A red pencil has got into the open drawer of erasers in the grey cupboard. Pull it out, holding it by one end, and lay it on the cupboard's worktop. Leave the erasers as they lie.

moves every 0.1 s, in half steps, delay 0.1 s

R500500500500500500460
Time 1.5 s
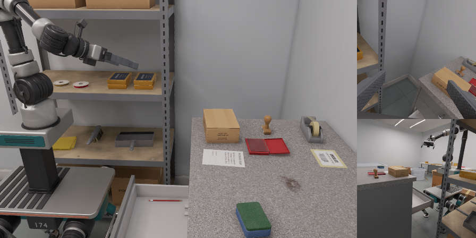C525 R450573529571543556565491425128e335511540

R507504502501500501460
R518510505504502502460
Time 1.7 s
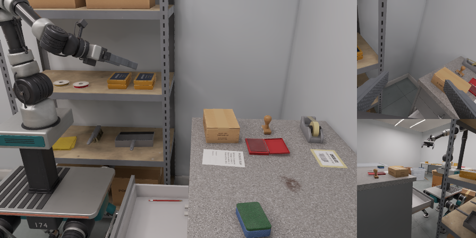C525 R450573529571543556565491425105e335511540

R535522509508502503460
R548534511511504506460
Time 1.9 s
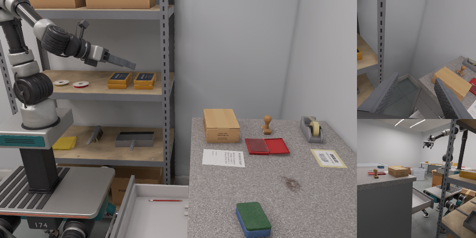C525 R452574530571543556565492424066e336511539

R564548515515506511471
R578560519519508512500
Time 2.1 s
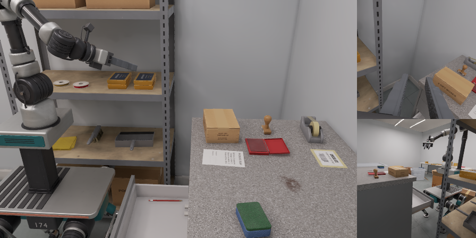C525 R456577531571542557564496423027e340510537

R586576525520508514500
R592588528519510515500
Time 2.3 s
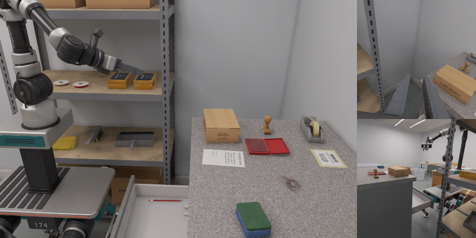C525 R463582532570542558563503422026e347510535

R589596530517510517500
R585604532516512518500
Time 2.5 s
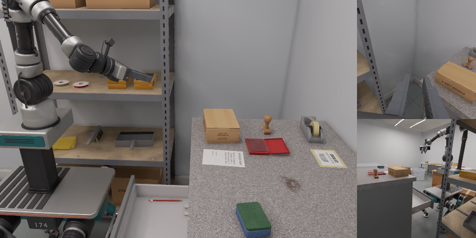C525 R471590535570541559560511421026e358510532

R576612531515514519500
R569616532510514520500
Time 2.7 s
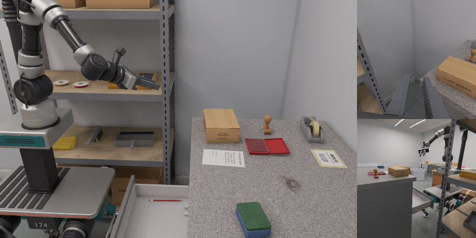C525 R479599537569542559557518420026e368512530

R559620533507514520500
R552626534505512520500
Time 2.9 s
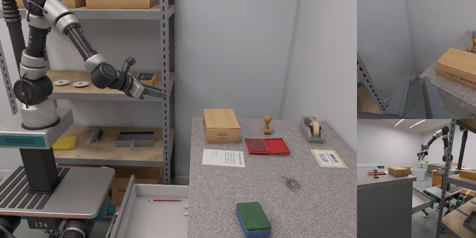C525 R485609540569545557552524418026e378515529

R543630534502514520500
R536632532500514518500
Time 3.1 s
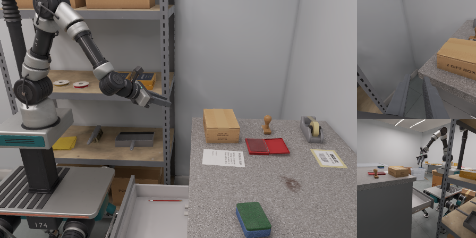C525 R489620543568548556548528417026e387518529

R528634531498514518500
R520638528496512520500
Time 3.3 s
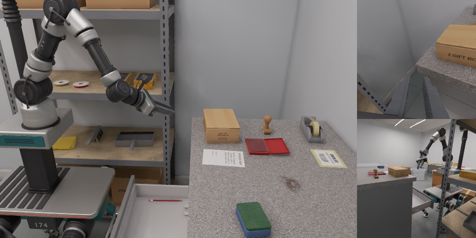C525 R492631546567552553543531415026e395523529

R513638526495512521500
R506640522493512519500
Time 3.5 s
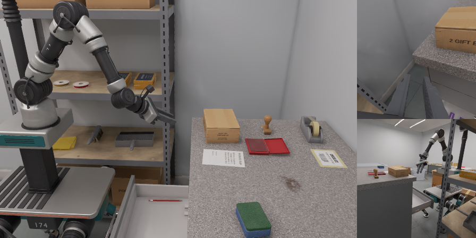C525 R494643548566556550538533413026e402527529

R497640521490512519500e573566531
R492642518489512518500
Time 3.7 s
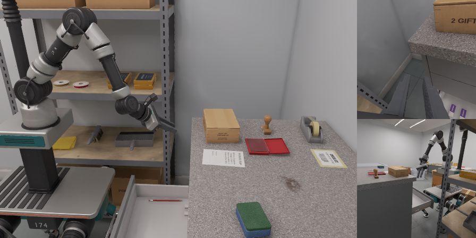C525 R495656550564561547533533412026e409533531

R484640512486512518500
R477640507486512518500
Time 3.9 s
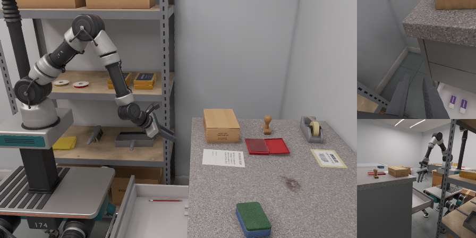C525 R494668552562566543528532410026e416539534

R470640503483510517500
R465638499482510516500
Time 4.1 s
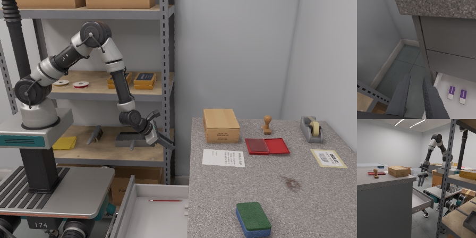C525 R492680553560571538523530407026e421545537

R459638493479510516500
R454634488478510514500
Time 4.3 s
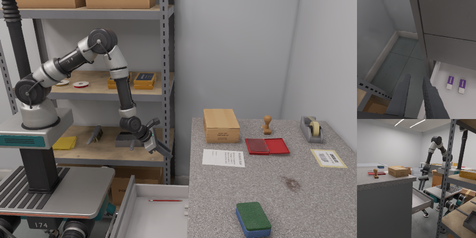C525 R489692553557575532519526405026e426552540

R451630482477508513500
R449622476477508513500
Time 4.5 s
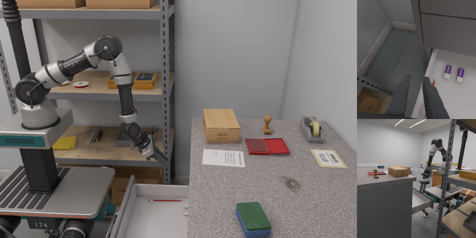C525 R485704552554580526516521403026e430560545

R452606473478506512500
R456590475481506509500
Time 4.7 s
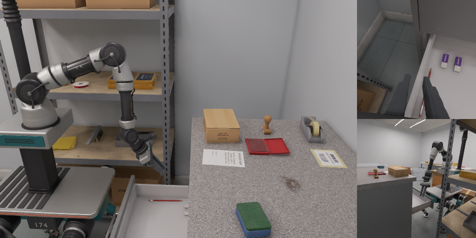C525 R481715550552583519513515402026e433568551

R464570478484504506500
R473552484487502504500
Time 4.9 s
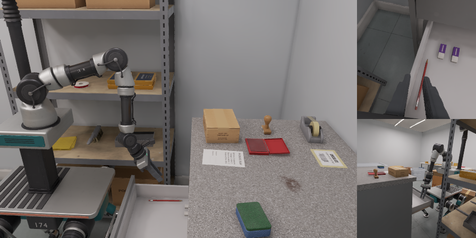C525 R477722547550586514511510401026e434574556

R484532488491502502500
R492516494
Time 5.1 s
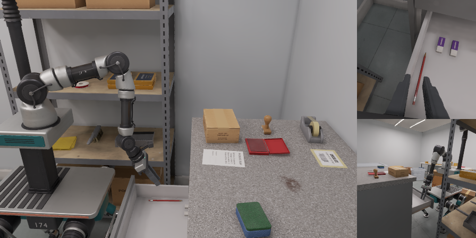C525 R475726546549587511511506401026e435579559

hold
hold
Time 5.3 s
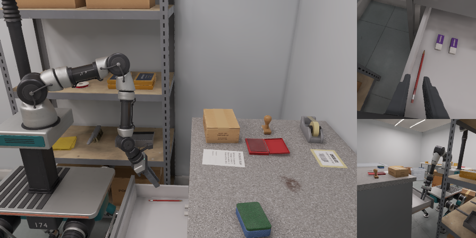C525 R474728545549587509510505401026e435581561

hold
R497510497500502503495
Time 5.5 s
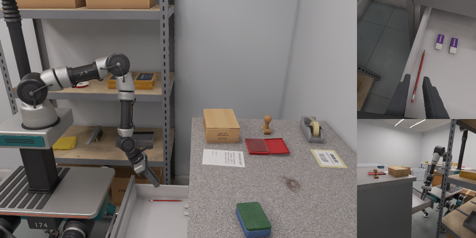C525 R474728546549587509510505401026e435581561

R495520494501506504500
R492538491501510507500
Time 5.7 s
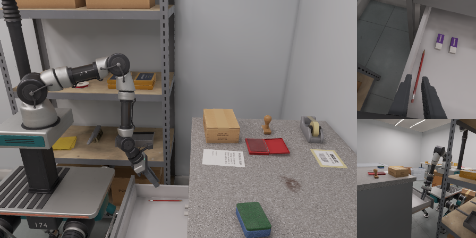C525 R474729545548587509509505401021e435581561

R491550490500512508500e505540509
R491562492500512508500e501558526
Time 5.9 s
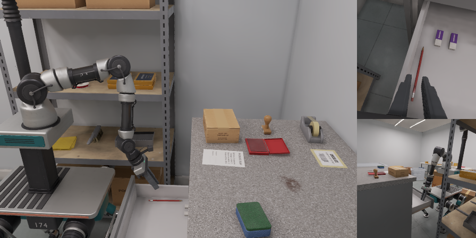C525 R473732545546588508506506400021e435583560

R490568495498510507500e500566530
R492570500500508506500e500568521
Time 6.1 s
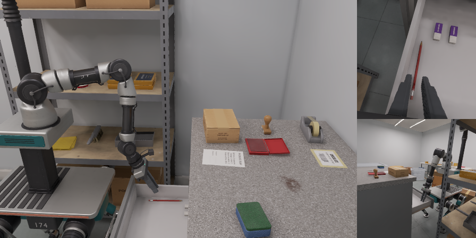C525 R472737544544589506503506400021e436587562

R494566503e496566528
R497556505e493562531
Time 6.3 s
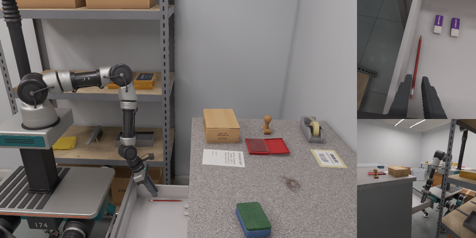C525 R471743544543590505500505400021e436593564

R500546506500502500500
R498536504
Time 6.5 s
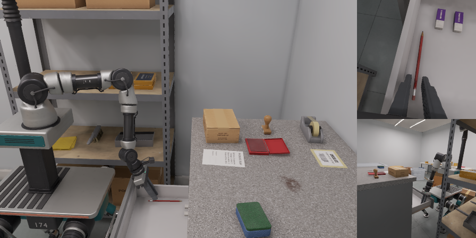C525 R471748544543590505500506400021e435599566

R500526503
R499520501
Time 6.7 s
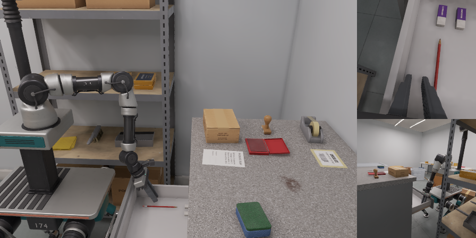C525 R471751545543590505499506400021e435603568

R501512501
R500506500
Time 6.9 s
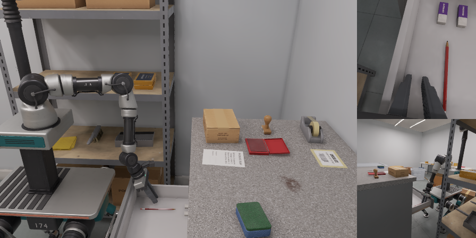C525 R471753545543590505499506400021e435605568

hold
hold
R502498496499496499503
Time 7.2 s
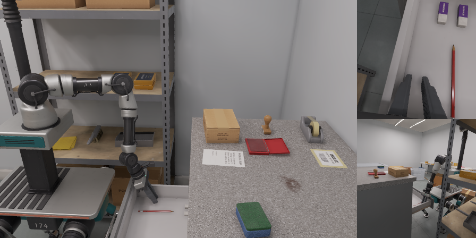C525 R471753545543590504499505400021e435605568

R506492489499490499500
R512484481497484494500
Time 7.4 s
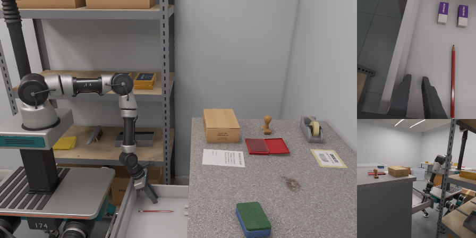C525 R471753545543590505500505400024e435605568

R521476473499480490500
R532476466500478482500
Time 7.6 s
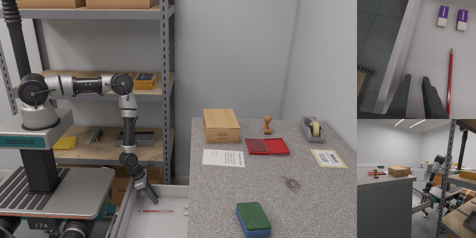C525 R473752543544589506505504400024e435605567

R539476460500478476500
R547482453502478469500
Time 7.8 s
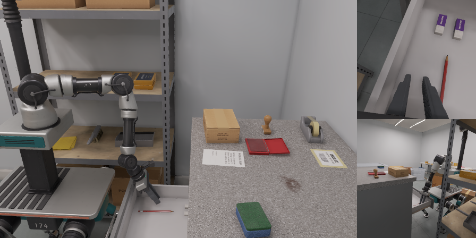C525 R475749540548587509512504401024e436605565

R552486451503482465500
R555492451505484463500
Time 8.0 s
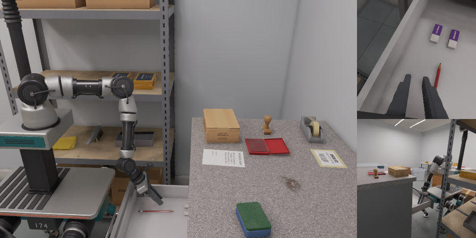C525 R479748536556582513519503402024e436608563

R552498456505486466500
R542508466504490472500e500556446
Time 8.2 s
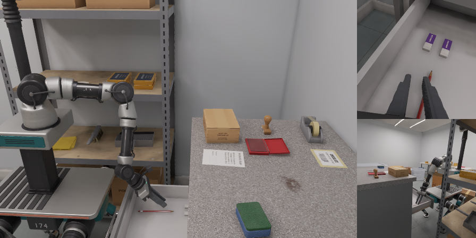C525 R484747531563576517523502403024e437613559

R531516472503492479500e500546441
R519522483e502530442
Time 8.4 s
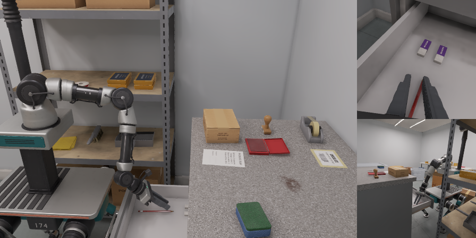C525 R488748528569570520527501404024e437618554

R512526489499498493500e501522451
R506522497500500497500e501514465
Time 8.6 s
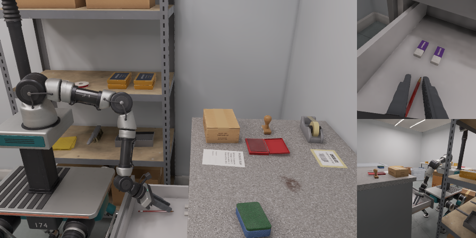C525 R489750527571568521528500404024e437621549

R501516499e500508476
Re501502486
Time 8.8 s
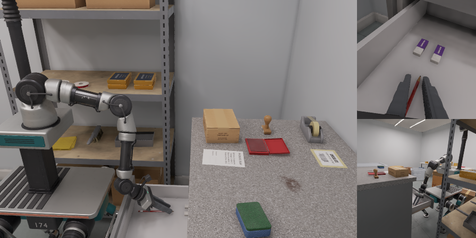C525 R490752527571567521528500404024e437623545

hold
hold
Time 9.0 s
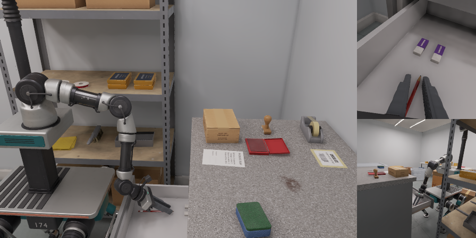C525 R490752527571567521528500404024e437623544

R500502500500500500494
hold
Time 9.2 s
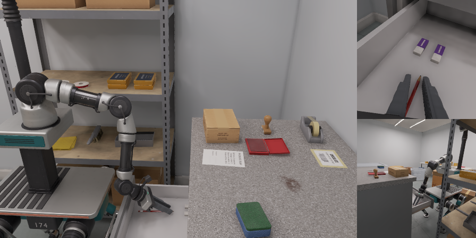C525 R490752527571567521528500404024e437623543

hold
R500502500500500500494
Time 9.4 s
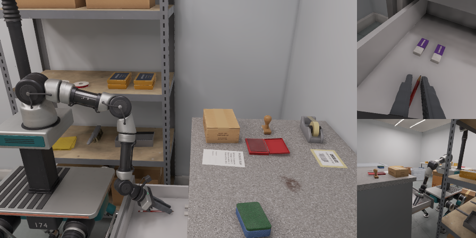C525 R490752527572567521528500404019e437623543

hold
R500502500500500500496
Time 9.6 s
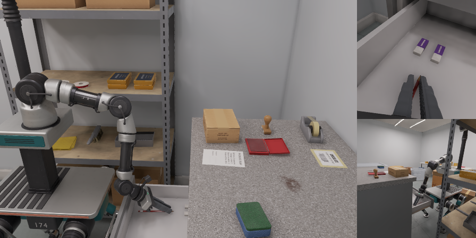C525 R490752527572567521528500404013e437623543

hold
R500502500499500501497
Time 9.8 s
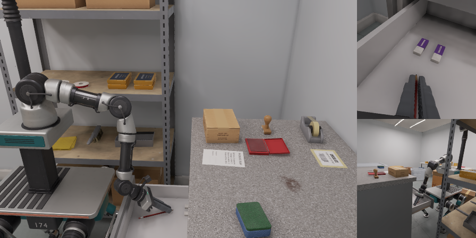C525 R490752527572567521528500404007e437623543

hold
hold
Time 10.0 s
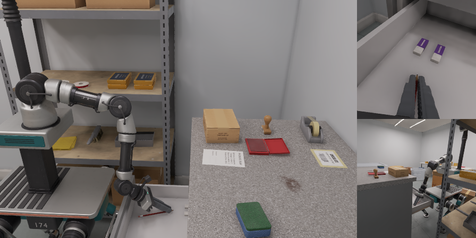C525 R490752527572567521528500404006e437623543

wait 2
R500502500500500500504
hold
R500500500
R501494499
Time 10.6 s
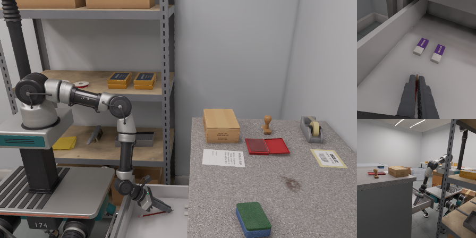C525 R490752527572567521528500404006e437623543

R501484499
R503464495
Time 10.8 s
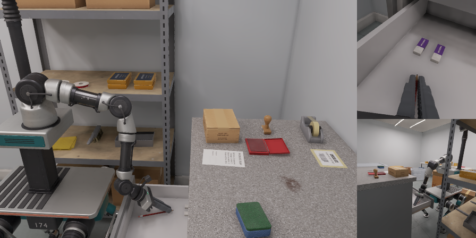C525 R490752526571567521528500404006e437623543

R503444492
R504422483
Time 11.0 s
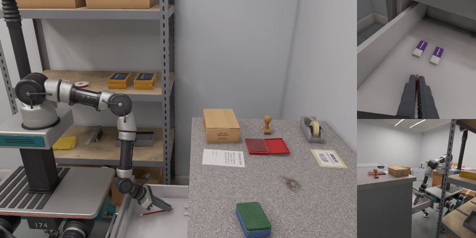C525 R490749526571567520528500404006e437621544

R507406478e511420503
R507398472
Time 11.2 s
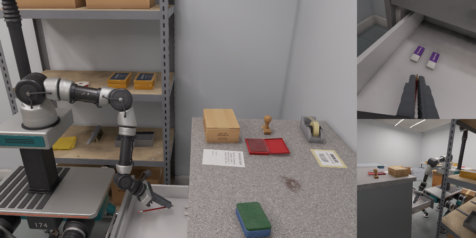C525 R490742525571567520528499404006e439615544

R506402473
R504418475
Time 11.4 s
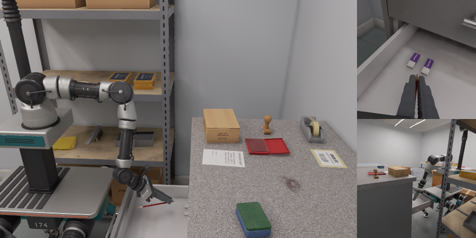C525 R491733522571567520528499404006e439607544

R504438480
R502464487
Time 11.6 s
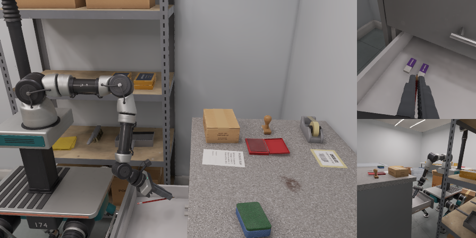C525 R491726520571567521528500404006e440600543

hold
hold
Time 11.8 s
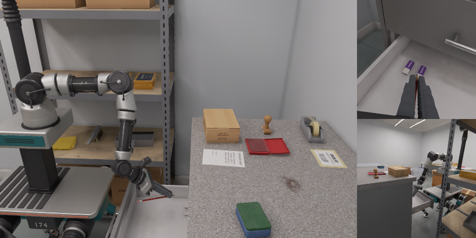C525 R491723519571567521528500404006e440596543

hold
R500488494
R502472487e499478501
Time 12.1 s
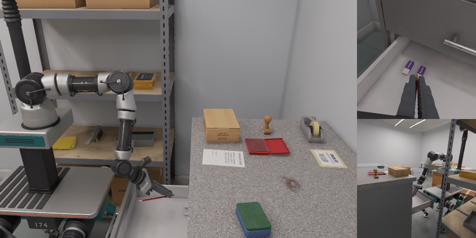C525 R491723519571567521528500404006e440596542

R503448476500502500500e497460500
R505430469
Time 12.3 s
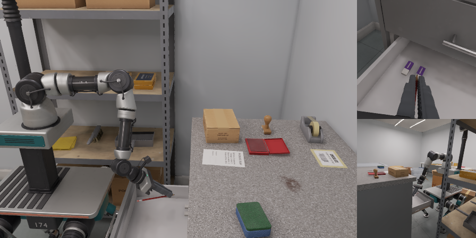C525 R491721518571567520528500404006e440594542

R505408458501504499500
R504394451501506499500
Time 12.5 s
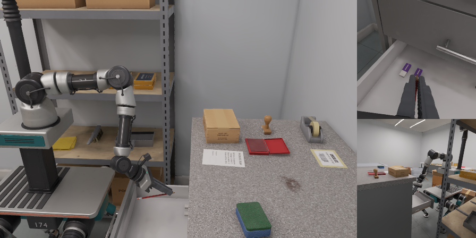C525 R491715516572567520527500404006e439590542

R503382444e478402485
R503378444500506500500
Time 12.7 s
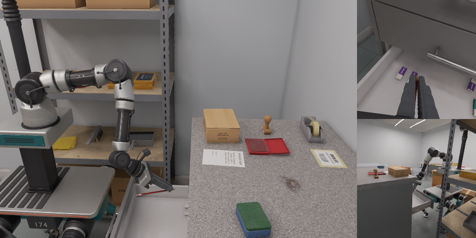C525 R492707512572567519526500403006e438582540

R503376441
R505376442500506500500
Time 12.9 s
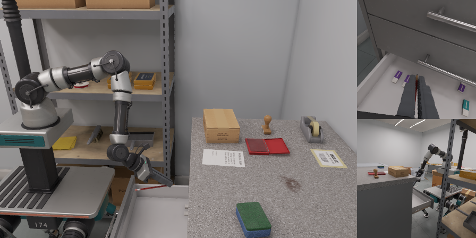C525 R492696507572566518524500403006e436574539

R505376442501506499500e458408484
R506378444e457414488
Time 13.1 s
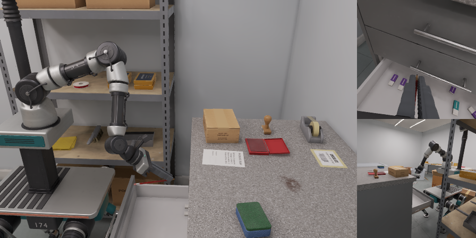C525 R492685501573566517523500403006e433565538

R510378443501506499500
R515378441499506499500
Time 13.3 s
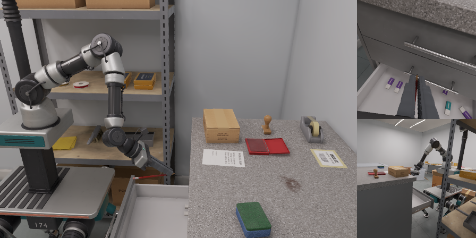C525 R493675497573566516521500402006e429557537

R523380442499508499500
R530382441499510499500e455440495
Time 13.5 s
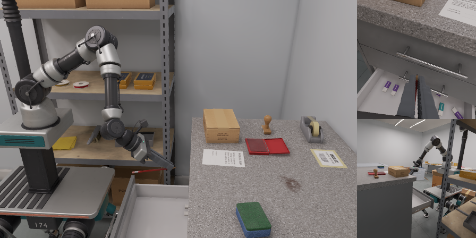C525 R494664492574566515519500402006e425550535

R542386441501512499500e462452496
R550390442500512497500e470464497
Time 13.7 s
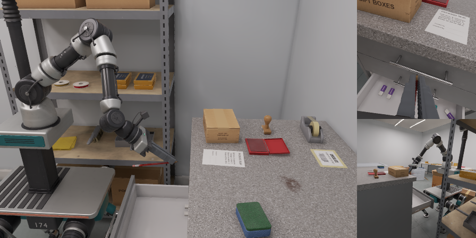C525 R496654486574566512517500401006e420544535

R561400440500514497500e479478495
R570412440500514497500e492492494
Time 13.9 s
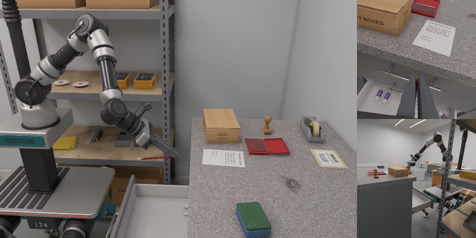C525 R500644481575565510513500401006e417541535

R583432439500516497500e509512492
R594448440500518497500
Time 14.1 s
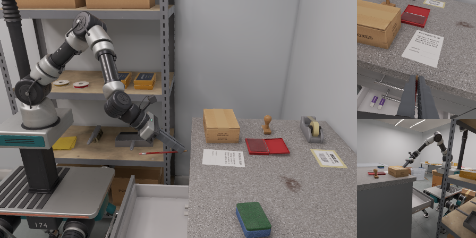C525 R506636476576565507509500400006e416539534

R605470441500518497500
R614484441499520496500
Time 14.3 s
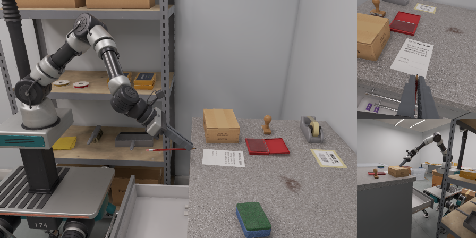C525 R513631471576565504504500400006e418541533

R618498440499520496500e552576475
R619506444499520496500e553586472
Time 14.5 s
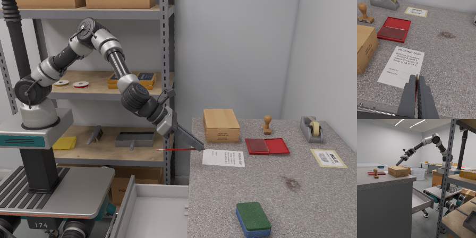C525 R523629465577564499499500400006e421546530

R613512447499518499500e550592466
R605520455499516499500e543594459
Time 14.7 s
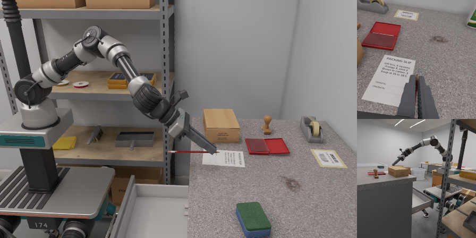C525 R533629460577564495493500400006e426553528

R594528461500512497500e536598457
R582536469500510497500
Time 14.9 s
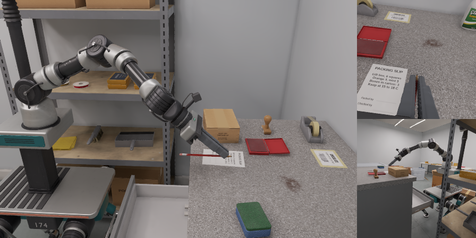C525 R542630456576564491488500401006e430561525

R568538477
R555540483499506499500
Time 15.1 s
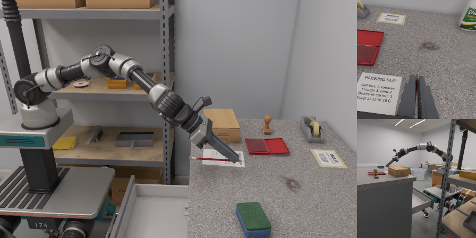C525 R550633453576564489485500401006e433570520

R543538488
R534536493
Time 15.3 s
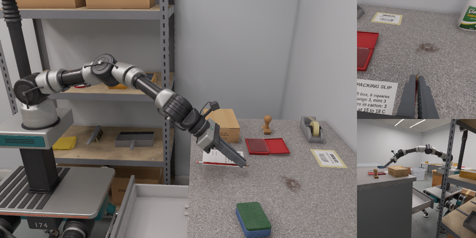C525 R555636451576564487483500401006e434577517

R522528494
R514522498
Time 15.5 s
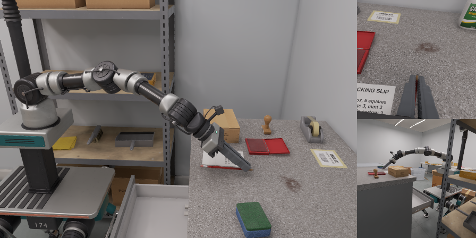C525 R558639450576563486482500402006e435583514

R507516499
R506512500
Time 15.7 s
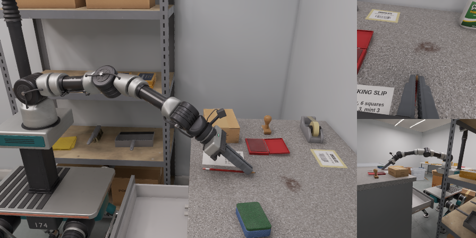C525 R559641450576563486482500402006e435585512

hold
hold
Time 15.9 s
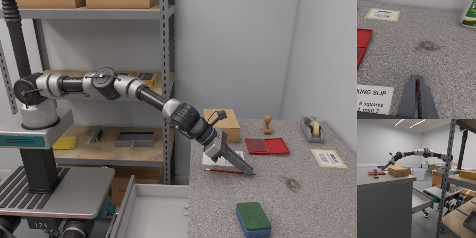C525 R560643450576563486482500402006e435587511

hold
R500502500500500500529
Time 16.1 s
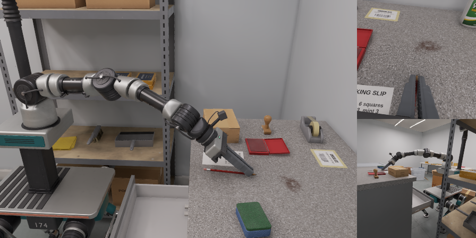C525 R560643450576563486482500402006e435587511

hold
hold
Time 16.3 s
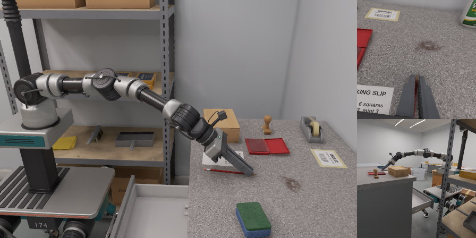C525 R560643450576563486482500402018e435587511

hold
hold
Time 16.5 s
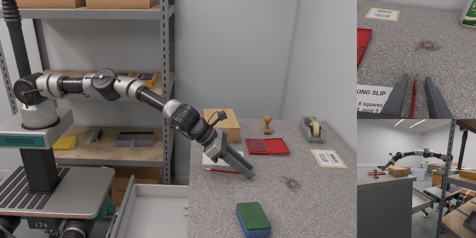C525 R560643450576563486482500402035e435587511

hold
R501500501
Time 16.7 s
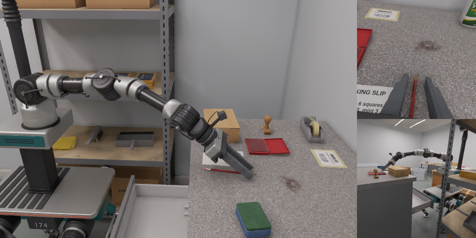C525 R560643450576563486482500402035e435587511

R499494501
R496486501
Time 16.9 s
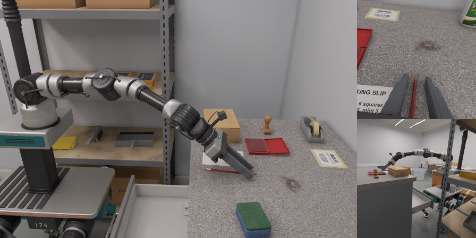C525 R560643450576563486482500402035e435587511

R487472501
R479458503
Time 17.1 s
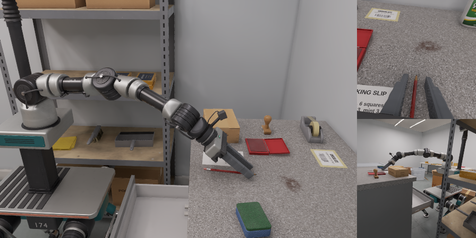C525 R560642450576563486482500402035e435586511

R467440505
R456428507
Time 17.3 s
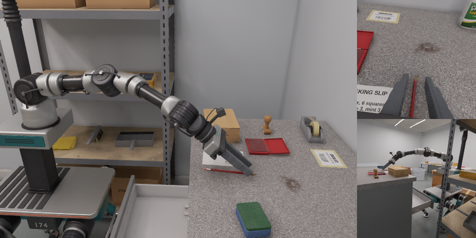C525 R558639450576563486482500402035e435583513

R446418508e482408549
R440414511e475406550
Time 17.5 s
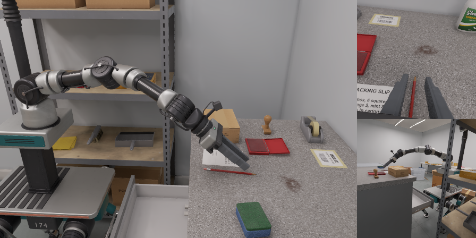C525 R555633451576563486482500402035e434575517

R440416511e472414544
R444424510e470424535
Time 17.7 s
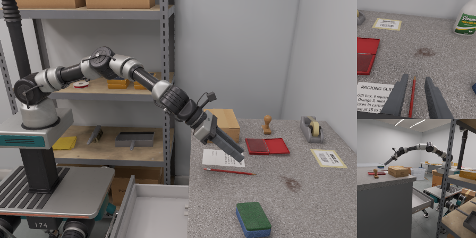C525 R550626452577563486482500402035e432567521

R454440506e476444527
R467456505
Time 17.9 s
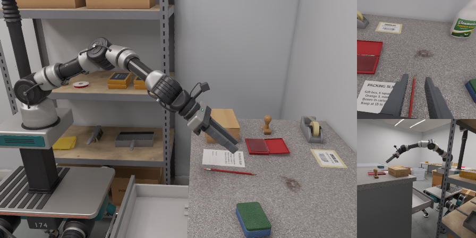C525 R545619453577563486482500402035e429560524

R481476503
hold
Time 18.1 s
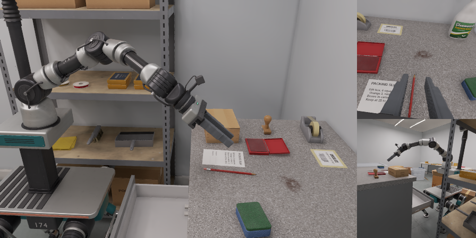C525 R541614453576563486482500402035e428556527

hold
R500500500
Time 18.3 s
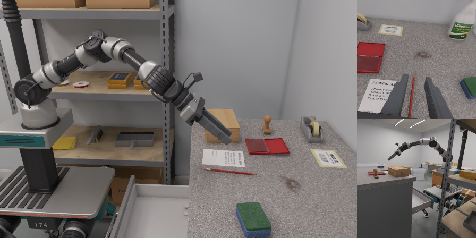C525 R540613454576563486482500402035e427555527

hold
hold
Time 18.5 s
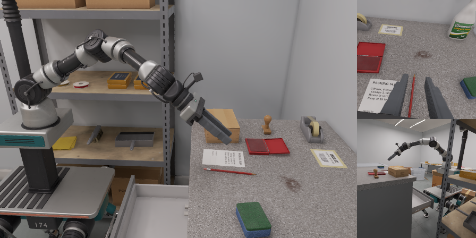C525 R540613454576563486482500402035e427555527

hold
hold
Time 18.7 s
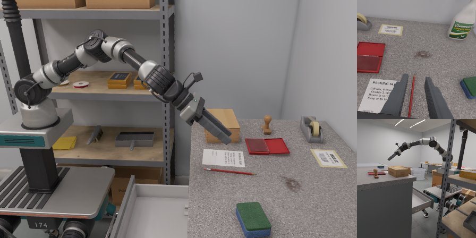C525 R540613454576563486482500402035e427555527

hold
hold
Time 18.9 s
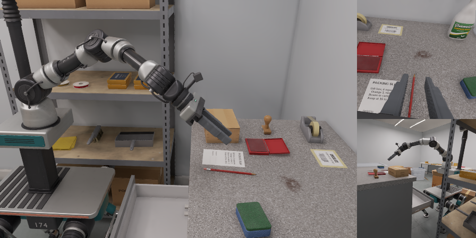C525 R540613454576563486482500402035e427555527

hold
hold
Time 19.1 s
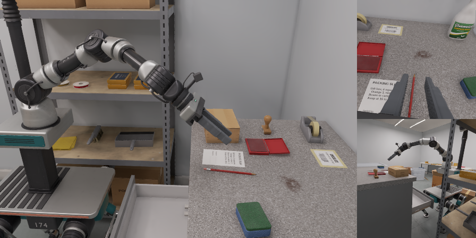C525 R540613454576563486482500402035e427555527

done
